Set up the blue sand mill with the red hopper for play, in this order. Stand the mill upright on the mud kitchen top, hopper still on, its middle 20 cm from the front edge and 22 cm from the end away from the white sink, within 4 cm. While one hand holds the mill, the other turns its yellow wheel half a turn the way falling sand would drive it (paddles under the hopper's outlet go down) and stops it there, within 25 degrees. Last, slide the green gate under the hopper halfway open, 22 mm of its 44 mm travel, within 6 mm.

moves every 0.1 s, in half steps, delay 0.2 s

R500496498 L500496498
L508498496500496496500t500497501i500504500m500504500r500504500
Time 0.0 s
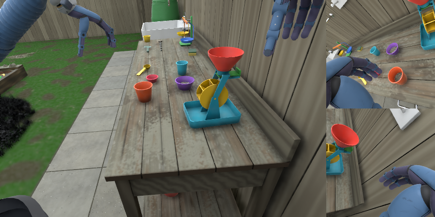C534 R554527342500600500568500573116t515473639i523611642m506611642r489611637e572530218 L435547426500600500432500427116t515527639i523389642m506389642r490388637e312553430

R500498496 L522504495498492488500t500496502i500505500m500505500r500505500
L540508493499486480500i500505500m500505500r500505500
L552512493499482474500t500495501i500505500m500505500r500505500
L560514492497478470500t500493502i500502500m500501500r500504500
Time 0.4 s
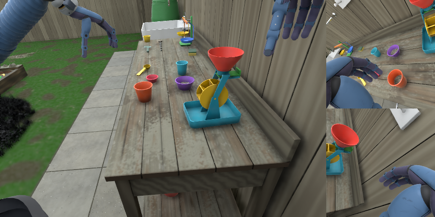C534 R554527342500600500568500573116t515473639i523611642m506611642r489611637e572530218 L440548426508600499437504423114t515523640i523394642m506394642r490393637e314554431

L562516492497478468500t500484504i500508501m500504500
L562516492497478468500t500497501i500502500m500501500
L562516492497478468500t500504499m500501500
L562516490499476468500
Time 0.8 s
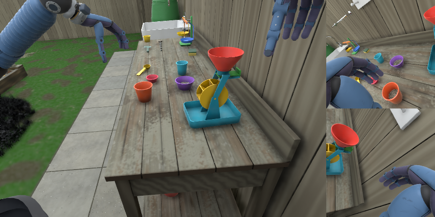C534 R554527342500600500568500573116t515473639i523611642m506611642r489611637e572530218 L455552424530595500452515414097t515511644i523401643m506398642r490397637e319559432

L562516490499476468500i500499500e540530509
L564516490497478468500e548528507
R498496498 L564516490497478468500
L564518490497478468500
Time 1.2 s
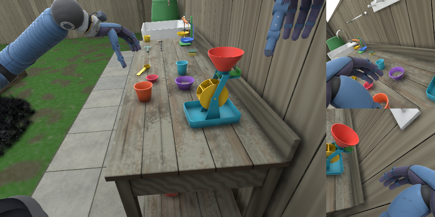C534 R554527342500600500568500573116t515473639i523611642m506611642r489611637e572530218 L469555423551586505472522407106t515519642i523398642m506398642r490397637e328565434

L564520490497478468500
L564520490499476468500
L564518490499476468500
L564520490497478468500e576548496
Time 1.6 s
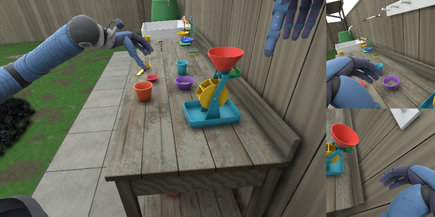C534 R554527342500600500568500573116t515473639i523611642m506611642r489611637e572529218 L484559422568572513493524403106t515519642i523398642m506398642r490397637e341574435

L566522490497478468500e576548494
L570524490497476468500e584552490
L574526490497476468500
L582532492499478470500
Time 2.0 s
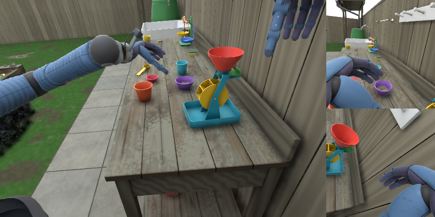C534 R554527342500600500568500573116t515473639i523611642m506611642r489611637e572530218 L500563420580555523514520403106t515519642i523398642m506398642r490397637e358584434

L588536492499478470500e601560471
L590542494499480472500e597554469
L588546498499484478500e587550466
L576546502498490486500e569542470
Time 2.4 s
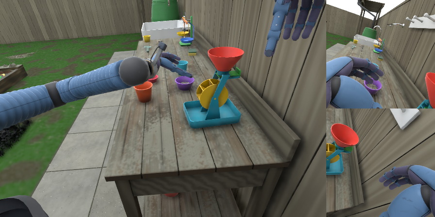C534 R555527341500600500568500573116t515473639i523611642m506611642r489611637e572529218 L519571420585538535533513407106t515519642i523398642m506398642r490397637e378596428

L558536504e549526477
L532526503500498496500e526516487
hold
L498498502500500500500
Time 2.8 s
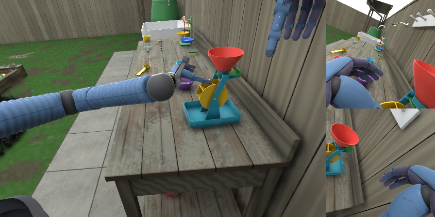C534 R555528341500600500568500573116t515473639i523611642m506611642r489611637e572529218 L532579420586533539538510408106t515519642i523398642m506398642r490397637e389602423

hold
hold
hold
L498496500
L496494500
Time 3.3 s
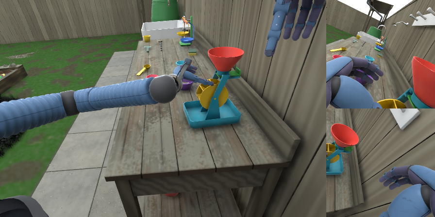C534 R555528341500600500568500573116t515473639i523611642m506611642r489611637e572529218 L532579420586533539538510408106t515519642i523398642m506398642r490397637e389602423

R496496500 L494492500
hold
hold
L496496502
hold
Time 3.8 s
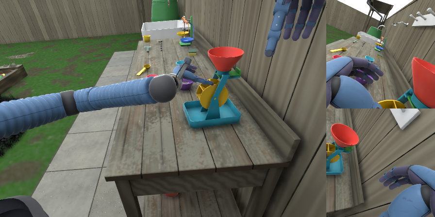C534 R554527341500600500568500573116t515473639i523611642m506611642r489611637e572529218 L532579420586533539538510408106t515519642i523398642m506398642r490397637e389602423

hold
L508502500
L526510503
L542518505
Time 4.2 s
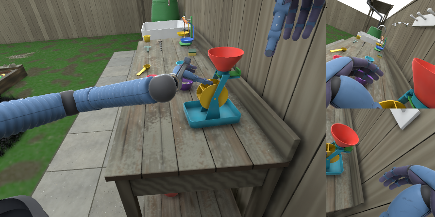C534 R554527341500600500568500573116t515473639i523611642m506611642r489611637e572529218 L533579421586533539538510408106t515519642i523398642m506398642r490397637e389602423

L554520505e542506483
L556522505e544504483
L554522505m500501500r500501500e545506481
L544520505t500497500i500504500m500504500r500504500e537508481
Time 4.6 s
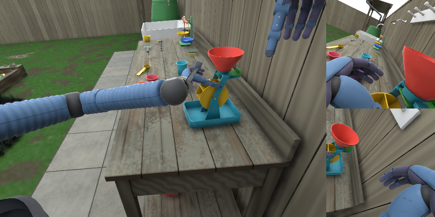C534 R555528341500600500568500573116t515473639i523611642m506611642r489611637e572530218 L544584422586533539538510408106t515519642i523398642m506398642r490397637e397603420

L534512503500500498500t500494500i500507500m500508500r500508500e528506485
L518504502t499494502i500510500m500510500r500510500
L506502500t500490500i500510500m500510500r500510500
Lt500492499i500510500m500510500r500510500
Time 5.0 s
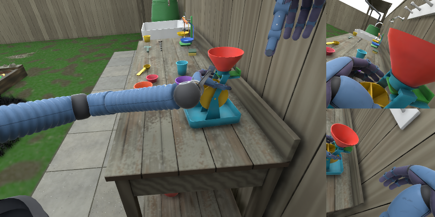C534 R555528341500600500568500573116t515473639i523611642m506611642r489611637e572529219 L552588423586532539538510408092t515513642i523406642m506406642r490405637e403604417

L496496500i500510500m500510500r500510500
Lt500496500i500505500m500505500r499500500
Lt500492498i500504500m500504500r500497500
Lt501488504i500506499m500503499r500501500
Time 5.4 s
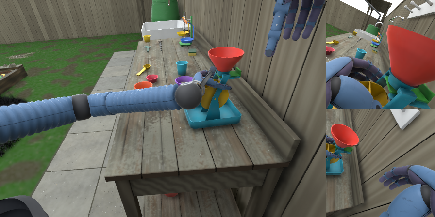C534 R555527341500600500568500573116t515473639i523611642m506611642r489611637e572529218 L552588423586532539538510408082t514513642i523416643m506415642r489414638e403604417

Ri498500500m499488500r500496501 Lt501476508i499517498m500511498
Ri495500500m498460491r499472498 Lt502463507i498525496m500516497r500506499
Ri494500500m500432461r500431474 Lt502466504i498524496m500515497r500507499
Ri494500500m502443446r501430445 Lt501470502i498524495m500515496r500508499
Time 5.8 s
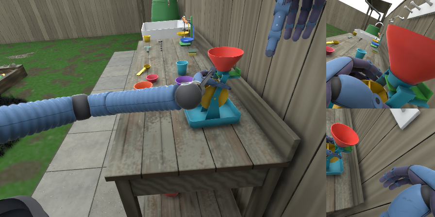C534 R555528341500600500568500573113t515473639i521611642m505592640r489601638e572529218 L552588423586532539538510408073t515503646i523416643m506415643r490413638e403604417

Ri497500500m503471455r503459440
Rm501493479r502490463
Rm500499492 Li498523496m500514497
Rr500500496
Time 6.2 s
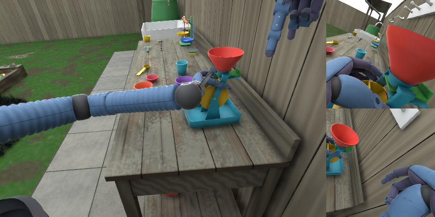C534 R555527341500600500568500573085t515473639i515611642m507534584r491531574e572529218 L552588423586532539538510408075t514505645i523416642m506416642r489414637e403604417

R494500502502500502500m500500498 L496492500
R488512504508500508500 L492478498500502500500
R482526506512498514500 L482464494500506500500
R474538507517496522500 L458462485500514500500e459490521
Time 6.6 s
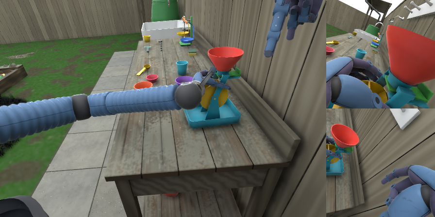C534 R554529342497600502568500573084t515473639i515611642m507534580r491531570e572531218 L552587423586532539538510408075t514505645i522416643m506415642r489414637e403604418

R468548511521496527500 L437470476500522500500e427494530
R466554511525496529500 L421482474500528500500t503467503e405500532
R466556513525496531500 L415490470498530500500e393502529
R466556511525498533500 L413496468500530500500e389502525
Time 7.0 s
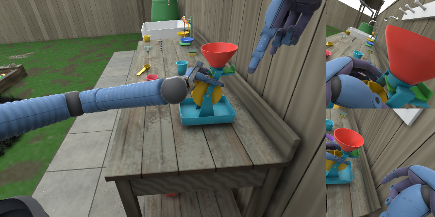C534 R547539345480597516566501575084t515473639i515611642m507534580r491531570e573541211 L540582418591532526524510404075t514505645i522416643m506415643r489414638e389602423

R466558513525498531500 L413494468500532500500e385496523
R468558513525496531500 L413496468500532500500e383490519
R468558513525496531500 L413494470500532500500e382484515
R466558513525496531500 L415496470500532500500e382480509
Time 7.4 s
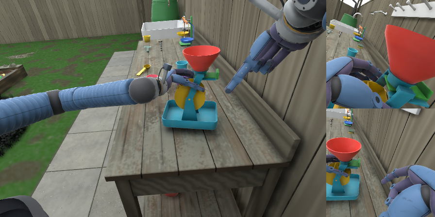C534 R539551349459585532564502577084t515473639i515611642m507534580r491531570e573554202 L523582410594532506503510401075t515506644i522415643m506415643r489414638e365601428

R464562513523496531500 L415498470500532500500e382476505
R464562517523496531500 L415498468500532500500e384472501
R461562519525498531500 L421502472500530500500e390472497
R459564521525498531500 L435512476500524500500e408480492
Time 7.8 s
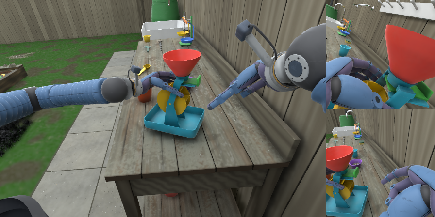C534 R531564353440567544561502579084t515473639i515611642m507534580r491531570e571566195 L505582402593532484480510403076t515506644i522415643m506415643r489414638e340596430

R455566523525498531500 L450520483500518502500
R453568527525498531500 L472524491500510502500t500466503i499523495r501507499
R449570529523498531500 L490522498
R443572535523498531500 L498512498500502500500
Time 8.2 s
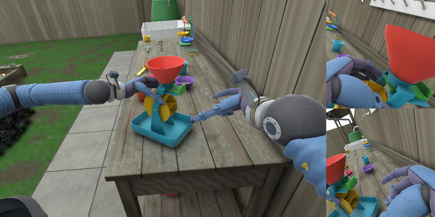C534 R522577358427543554560500580084t515473639i515611642m507534580r491531570e569579192 L495586398590533472468510406076t515506644i522415643m506415643r489414638e325594428

R443568537521500529500
R447558533517500524500
R459542525514500518500
R478520511
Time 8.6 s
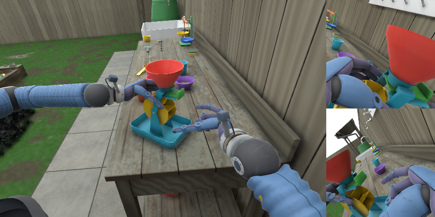C534 R510590366420519558559500581084t515473639i515611642m507534580r491531570e566597198 L495588398590533472467510406076t514507644i523415643m506415643r490413638e324595428

Lt503465504r500507499
hold
R498498500
hold
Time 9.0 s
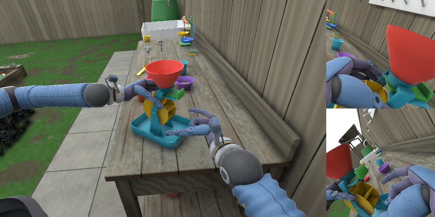C534 R508593368420514558559500581084t515473639i515611642m507534580r491531570e564602200 L495588398590533472467510406074t515504645i523416643m506415643r490413638e324595428

R486498508502500504500
R467500519504500506500
R453504529506500508500
R447502533508500510500 L498496500
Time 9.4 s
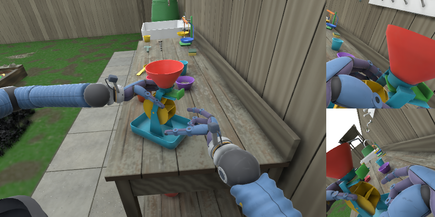C534 R505593370419512558559500581084t515473639i515611642m507534580r491531570e562607203 L495588398590533472467510406073t515503645i523416643m506415643r490413638e324595428

R443502535508502510500
R443500537506502506500e458582559
R447498533e467560557
R455496529e473546549 L500496498
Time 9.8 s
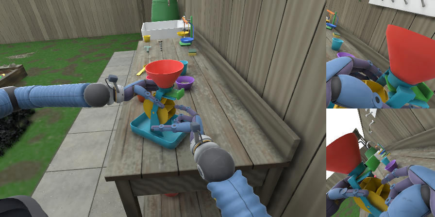C534 R493594378419504559559500581084t515473639i515611642m507534580r491531570e554626214 L494588398590533472467510406073t515503645i523416643m506415643r490413638e324595428

R476510515498500500500e483526526
R498530498496500496500
R508538490496500492500
R506536492494500492500
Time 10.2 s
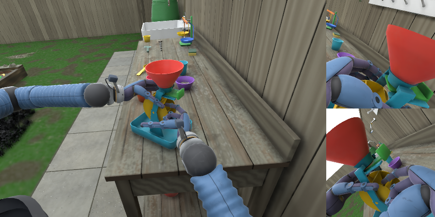C534 R488597381419506559559501581084t515473639i515611642m507534580r491531570e551631219 L495588398590532472467510406073t515503645i523416643m506415643r490413638e324595428

R500530498494500492500
R494528502494500490500
R490524506494500490500
R488520506494500492500
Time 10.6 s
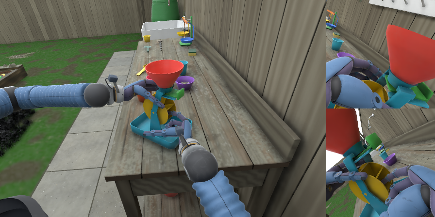C534 R488605381420513559559500581084t515473639i515611642m507534580r491531570e551630218 L495588398590533472467510406073t515503645i523416643m506415643r490413638e324595428

R488512504494500492500
R492504504494500492500
R496500502494500494500
hold
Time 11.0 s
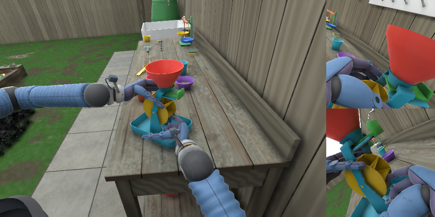C534 R486609383421520558559500581084t515473639i515611642m507534580r491531570e551630220 L495588398590533472467510406073t515503645i523416643m506415643r490413638e324595428

R510496488500500500500
R525496479502500502500
R541490467504500504500
R551484461506500508500
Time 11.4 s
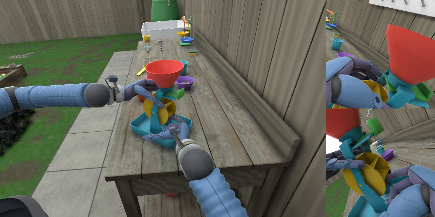C534 R489609381421521558559501581084t515473639i515611642m507534580r491531570e553628218 L495588398590532472467510406073t515503645i523416643m506415643r490413638e324595428

R541468469510500510500 Lt501470502i498524495m499515496
R518452484512500514500
R492456502
R476478515e491518530
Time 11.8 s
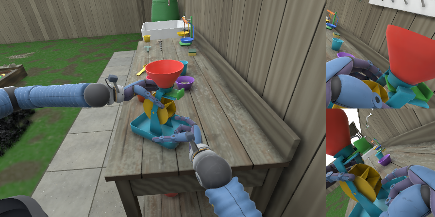C534 R496603375420512559559500581084t515473639i515611642m507534580r491531570e556623210 L495588398590533472467510406076t514506644i523416643m506415643r490413638e324595428

R467492523 Lt503465504i499523495m500514496
R467498523
R474508515498500498500
R484522508496500494500
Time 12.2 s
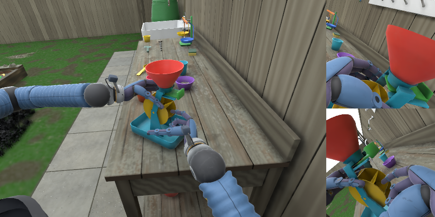C534 R491600380420510559559500581084t515473639i515611642m507534580r491531570e553628216 L495588398590532472467510406076t514506644i523415643m506415642r490413638e325595428

R488530506494500492500
R488530506494500492500
R486522506494500490500
R488514506494500490500
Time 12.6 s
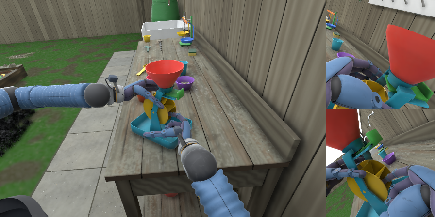C534 R488607382420516558559500581084t515473639i515611642m507534580r491531570e551630219 L495588398590532472467510406076t515506644i523415643m506415642r490413638e324595428

R492504504494500494500
hold
R510496490500500500500
R529496477502500502500
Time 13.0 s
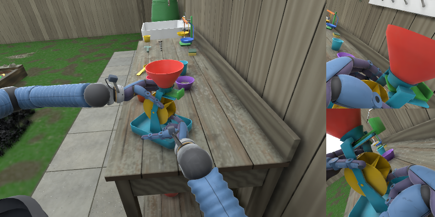C534 R486609383421522557559501581084t515473639i515611642m507534580r491531570e551630221 L495588398590532472467510406076t515506644i523415643m506415642r490413638e324595428

R543488465504500504500
R551478461506500508500
R539456471510500512500
R518434484512500514500e512476488
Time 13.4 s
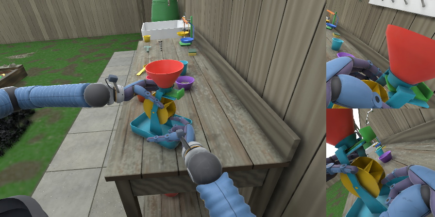C534 R494607377421518558559500581084t515473639i515611642m507534580r491531570e555624212 L495588398590532472467510406076t515506644i523415643m506415642r490413638e324595428

R502424496512500514500
R498430500510500514500
R498452498508500510500 L498496498
R498478498
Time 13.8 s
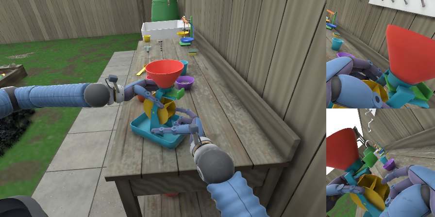C534 R496593376419506559559500581084t515473639i515611642m507534580r491531570e556622211 L495588398590532472467510406076t515506644i523415643m506415642r490413638e324595428

hold
R500496498
hold
R492496502
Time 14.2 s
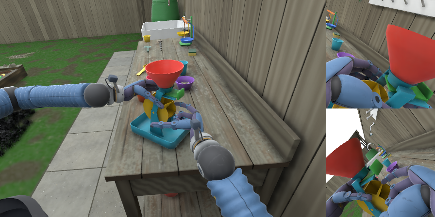C534 R496590375419503559559500581084t515473639i515611642m507534580r491531570e556622212 L495588398590532472467510406076t515506644i523415643m506415642r490413638e324595428

R472498517 L500496498
R455498529500498500500
R447498535
R457502529496500496500
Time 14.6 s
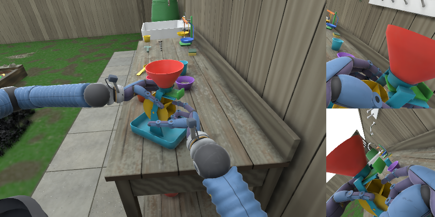C534 R491590379419503558559500581084t515473639i515611642m507534580r491531570e553627217 L495588398590532472467510406076t515506644i523415643m506415642r490413638e324595428

R484520510490500488500 L498496498
R506532492487500480500
R512534488485500478500 Lt504466503i498524495
R506528492485500478500 L500496496
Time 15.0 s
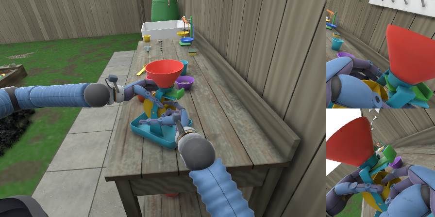C534 R487595382419513558558500581084t515473639i515611642m507534580r491531570e553628222 L494588398590532472467510406076t515506644i523415643m506415642r490413638e324595428

R496522498483500476500e524460515
R494516502483500476500
R494506504483500476500
R494502502485500480500 Lt502463504i498524495r501506499
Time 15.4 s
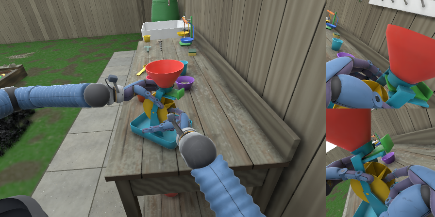C534 R487602382423533555559500581084t515473639i515611642m507534580r491531570e558620224 L495588398590532472467511406078t515507643i523415643m506415642r490413637e324595428

R496496500492500488500
R502498494
R516496484
R533496475502500502500
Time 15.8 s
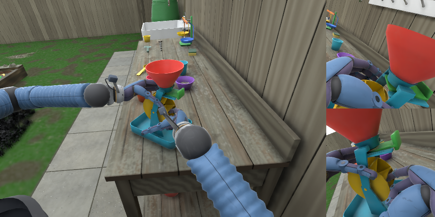C534 R487603382427544553559500581084t515473639i515611642m507534580r491531570e560616227 L495588398590532472467511406077t515507644i523415643m506414642r490413637e325595428

R549492465
R555482459502500502500
R551460461500500500500
R543448467496500496500
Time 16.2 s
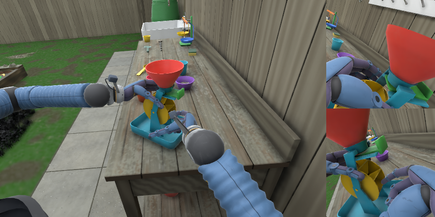C534 R496602376427542553559500581084t515473639i515611642m507534580r491531570e562611216 L495588398590532472467511406077t515506644i523415643m506414642r490413637e324595428

R537444471494498494500
R529452477496498494500 L498496500
R514472486
hold
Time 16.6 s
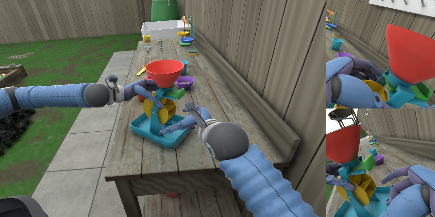C534 R505592369428546551558501581084t515473639i515611642m507534580r491531570e566600210 L495588398590532472467510406077t515506644i523415643m506414642r490413637e324595428

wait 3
R498496498
R498494498 L500496498
hold
hold
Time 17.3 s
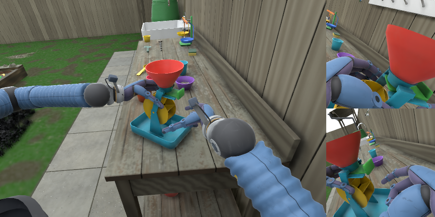C534 R505591369428547551558500581084t515473639i515611642m507534580r491531570e567599209 L495588398590532472467510406077t515506644i523415643m506414642r490413637e324595428

hold
R500472496494502492500e510474512
R504444496488502484500
R504424496485500478500
R502422498483500476500
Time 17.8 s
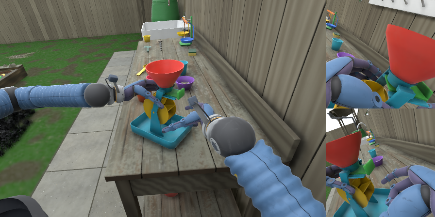C534 R505587369430551551559500581084t515473639i515611642m507534580r491531570e569594212 L495588398590533472467510406077t515506644i523415643m506414642r490413637e324595428

R490428506483500474500
R474442515483500474500
R455468529483500474500
R447492535485500478500
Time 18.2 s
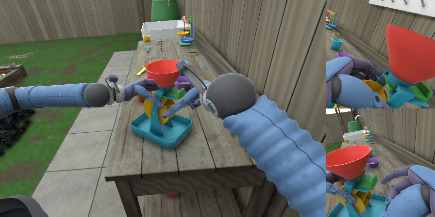C534 R505574369441568543559500581084t515473639i515611642m507534580r491531570e572580224 L495588398590532472467510406077t515506644i523415643m506414642r490413637e324595428

R455512529490500486500
R472520517496500494500 L498496498
R496514500
R514502486
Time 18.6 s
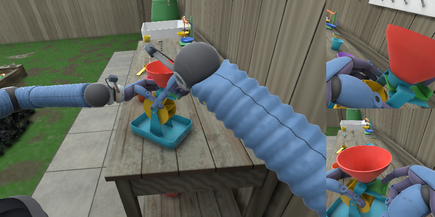C534 R497574375451579536559500581084t515473639i515611642m507534580r491531570e572577239 L495588398590532472467510406077t515506644i523415643m506414642r490413637e325595428

R527496479 L500496496t503463503m500516495r500507499
R529496479
R525498481e505496468
R518498484i496501499
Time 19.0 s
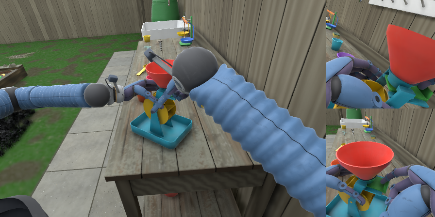C534 R499576373450579536558500581084t515473639i518610643m507534580r491531570e572577235 L495588398590532472467511406078t515507643i523415643m506414642r490412637e325595428

R512498490
Ri495501499 L496496502
R504496496i494501499 Lt503460505m500515496r500506500
hold
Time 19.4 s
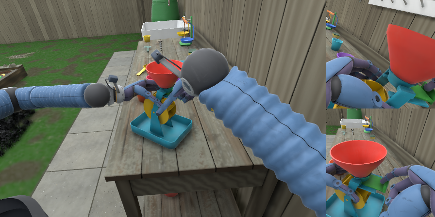C534 R502576371450579536558499582084t515473639i518610642m507534580r491531570e573576232 L495588398590532472467511406079t515508643i523415643m506414642r490412637e325595428

Ri494501499
Ri494501499 Lt501467502i498525495m499517495r500508499
R500498498 L498498500
R494498502
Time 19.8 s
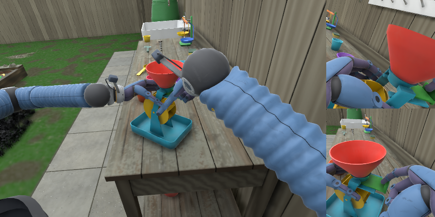C534 R502576371450579536558499582084t515473639i516611642m507534580r491531570e573576232 L495588398590533472467511406073t516502646i523415643m506414642r490412638e325595428

R488498508i495501500
R486496510
R492490504i498500500 L498496498
R502476494i502500500 L498496498
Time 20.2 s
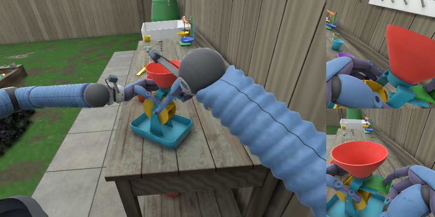C534 R500576373451579536558499581085t515473639i511612642m507534580r491531570e572576235 L495588398590532472467511406075t515505645i523415642m506414642r490413638e325595428

R514464486i504499500 Le502494502
R525460481
R529464477i502500500
R531468475
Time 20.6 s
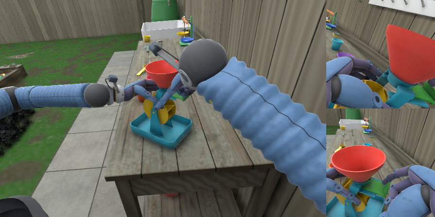C534 R503570371451579536559500581084t515473639i514611642m507534580r491531570e573573233 L494588398590532472467511406075t514505645i523415642m505414642r490413638e324594428

R523474481 L500496498
R510484490
hold
hold
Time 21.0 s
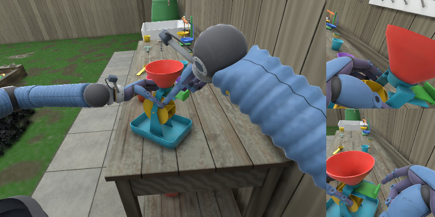C534 R507565368451579536559500581085t515473639i515611642m507534580r491531570e574571228 L494588398590532472467511406075t514505645i523415642m505414642r490413638e324594428

hold
hold
hold
R500498496
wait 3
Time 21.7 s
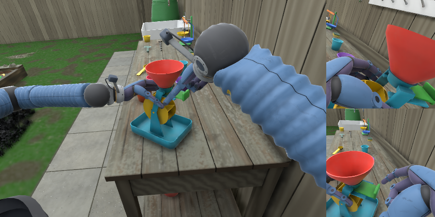C534 R507565367451579536559500581085t515473639i515611642m507534580r491531570e574571228 L495588398590532472467511406075t514505645i523415642m505414642r490413638e324594428

L500498498t501482503i499513498m500508498r500504500
Lt499500500i500500501m500501500r500500501
Lt500501501i500499500m500499500r500499500
Lt500500499
Lt500501498i500500499m500499500r500499499
Lt500502498i500499500m500499500r500498500
Lt500504499i500495500m500495500r500495500
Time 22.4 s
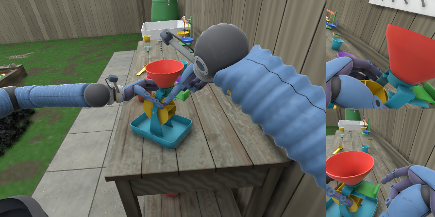C534 R507565368451579536559500581085t515473639i515611642m507534580r491531570e574571228 L495588398590533472467510406081t514508644i523413643m506413642r490411638e324594428

Lt501510499i500487500m500487500r500488500
Lt501516496i500485499m500485499r500488500
Lt501509498i500491500m500491500
Lt500502500i500498500m500498500
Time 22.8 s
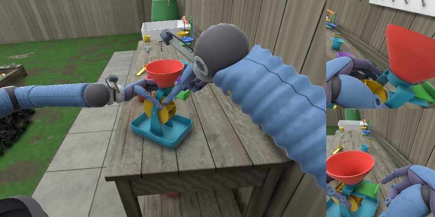C534 R507565368451579536559500581085t515473639i515611642m507534580r491531570e574571228 L495588398590533472467510406099t515517642i523402643m506402642r490401638e324594428

Lt500497501
Lt500498501
Lt500498501
hold
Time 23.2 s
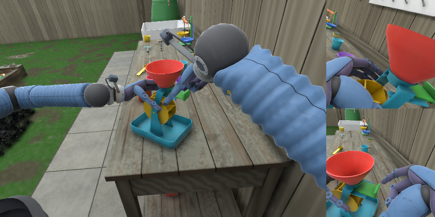C534 R507565368451579536559500581085t515473639i515611642m507534580r491531570e574571228 L495588398590533472467510406109t515521641i523397642m506397642r489397638e324594428

Lt500499500
hold
hold
hold
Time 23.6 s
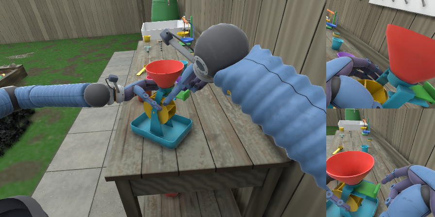C534 R507565368451579536559500581085t515473639i515611642m507534580r491531570e574571228 L495588398590533472467510406107t515519641i523397642m506397642r489397638e324594428

L500496496
L502496496
hold
hold
hold
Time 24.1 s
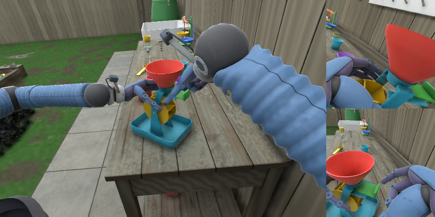C534 R507565367451579536559500581085t515473639i515611642m507534580r491531570e574571228 L495588398590533472467510406107t515520641i523397642m506397642r489397638e325595428

R512486488 L486492506
R525474479 L472484517
R533464473 L453474531e442464494
R535464471 L441464538e428452490
R537464471 L433456544e420446486
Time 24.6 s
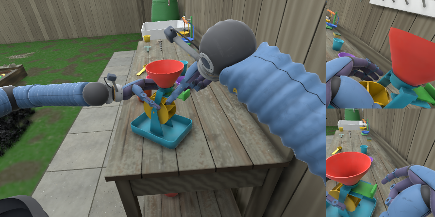C534 R511562365451579536559500581085t515473639i515611642m507534580r491531570e574569223 L491586400590533472467510406107t515520641i523397642m506397642r489397638e318591427

R537464471 L435452544e424446484
R535468475 L447454539e438450486
R527472479 L461458527
R516484486 L478474513
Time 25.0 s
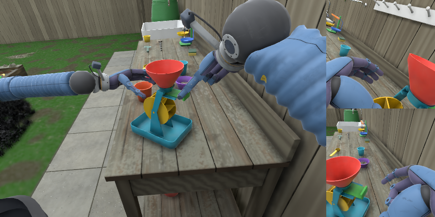C534 R519555359451579536559500581085t515473639i515611642m507534580r491531570e574566216 L478578410590533472467510406107t515520641i523397642m506397642r489397638e302579424

L492490504
hold
hold
R498496498
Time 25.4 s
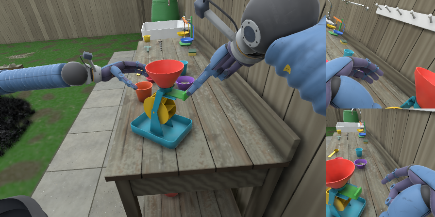C534 R522553357451579536559500581085t515473639i515611642m507534580r491531570e574565214 L474574413590533472467510406107t515520641i523397642m506397642r489397638e298576423

hold
hold
hold
hold
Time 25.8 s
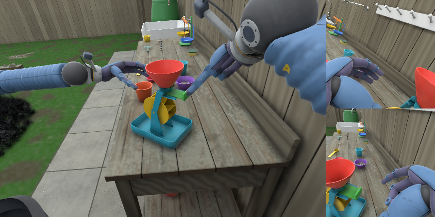C534 R521553357451579536559500581085t515473639i515611642m507534580r491531570e574565215 L474574413590533472467510406107t515520641i523397642m506397642r489397638e299576423

hold
hold
hold
hold
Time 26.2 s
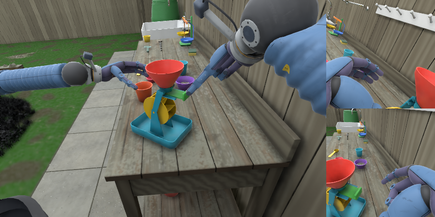C534 R521553357451579536559500581085t515473639i515611642m507534580r491531570e574565215 L474574413590533472467510406107t515520641i523397642m506397642r489397638e299576423

hold
hold
hold
hold
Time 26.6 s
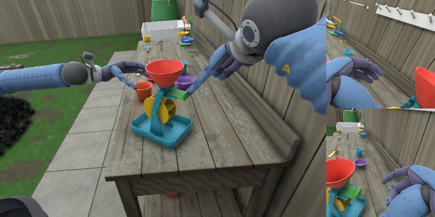C534 R521553357451579536559500581085t515473639i515611642m507534580r491531570e574565215 L474574413590533472467510406107t515520641i523397642m506397642r489397638e299576423

done
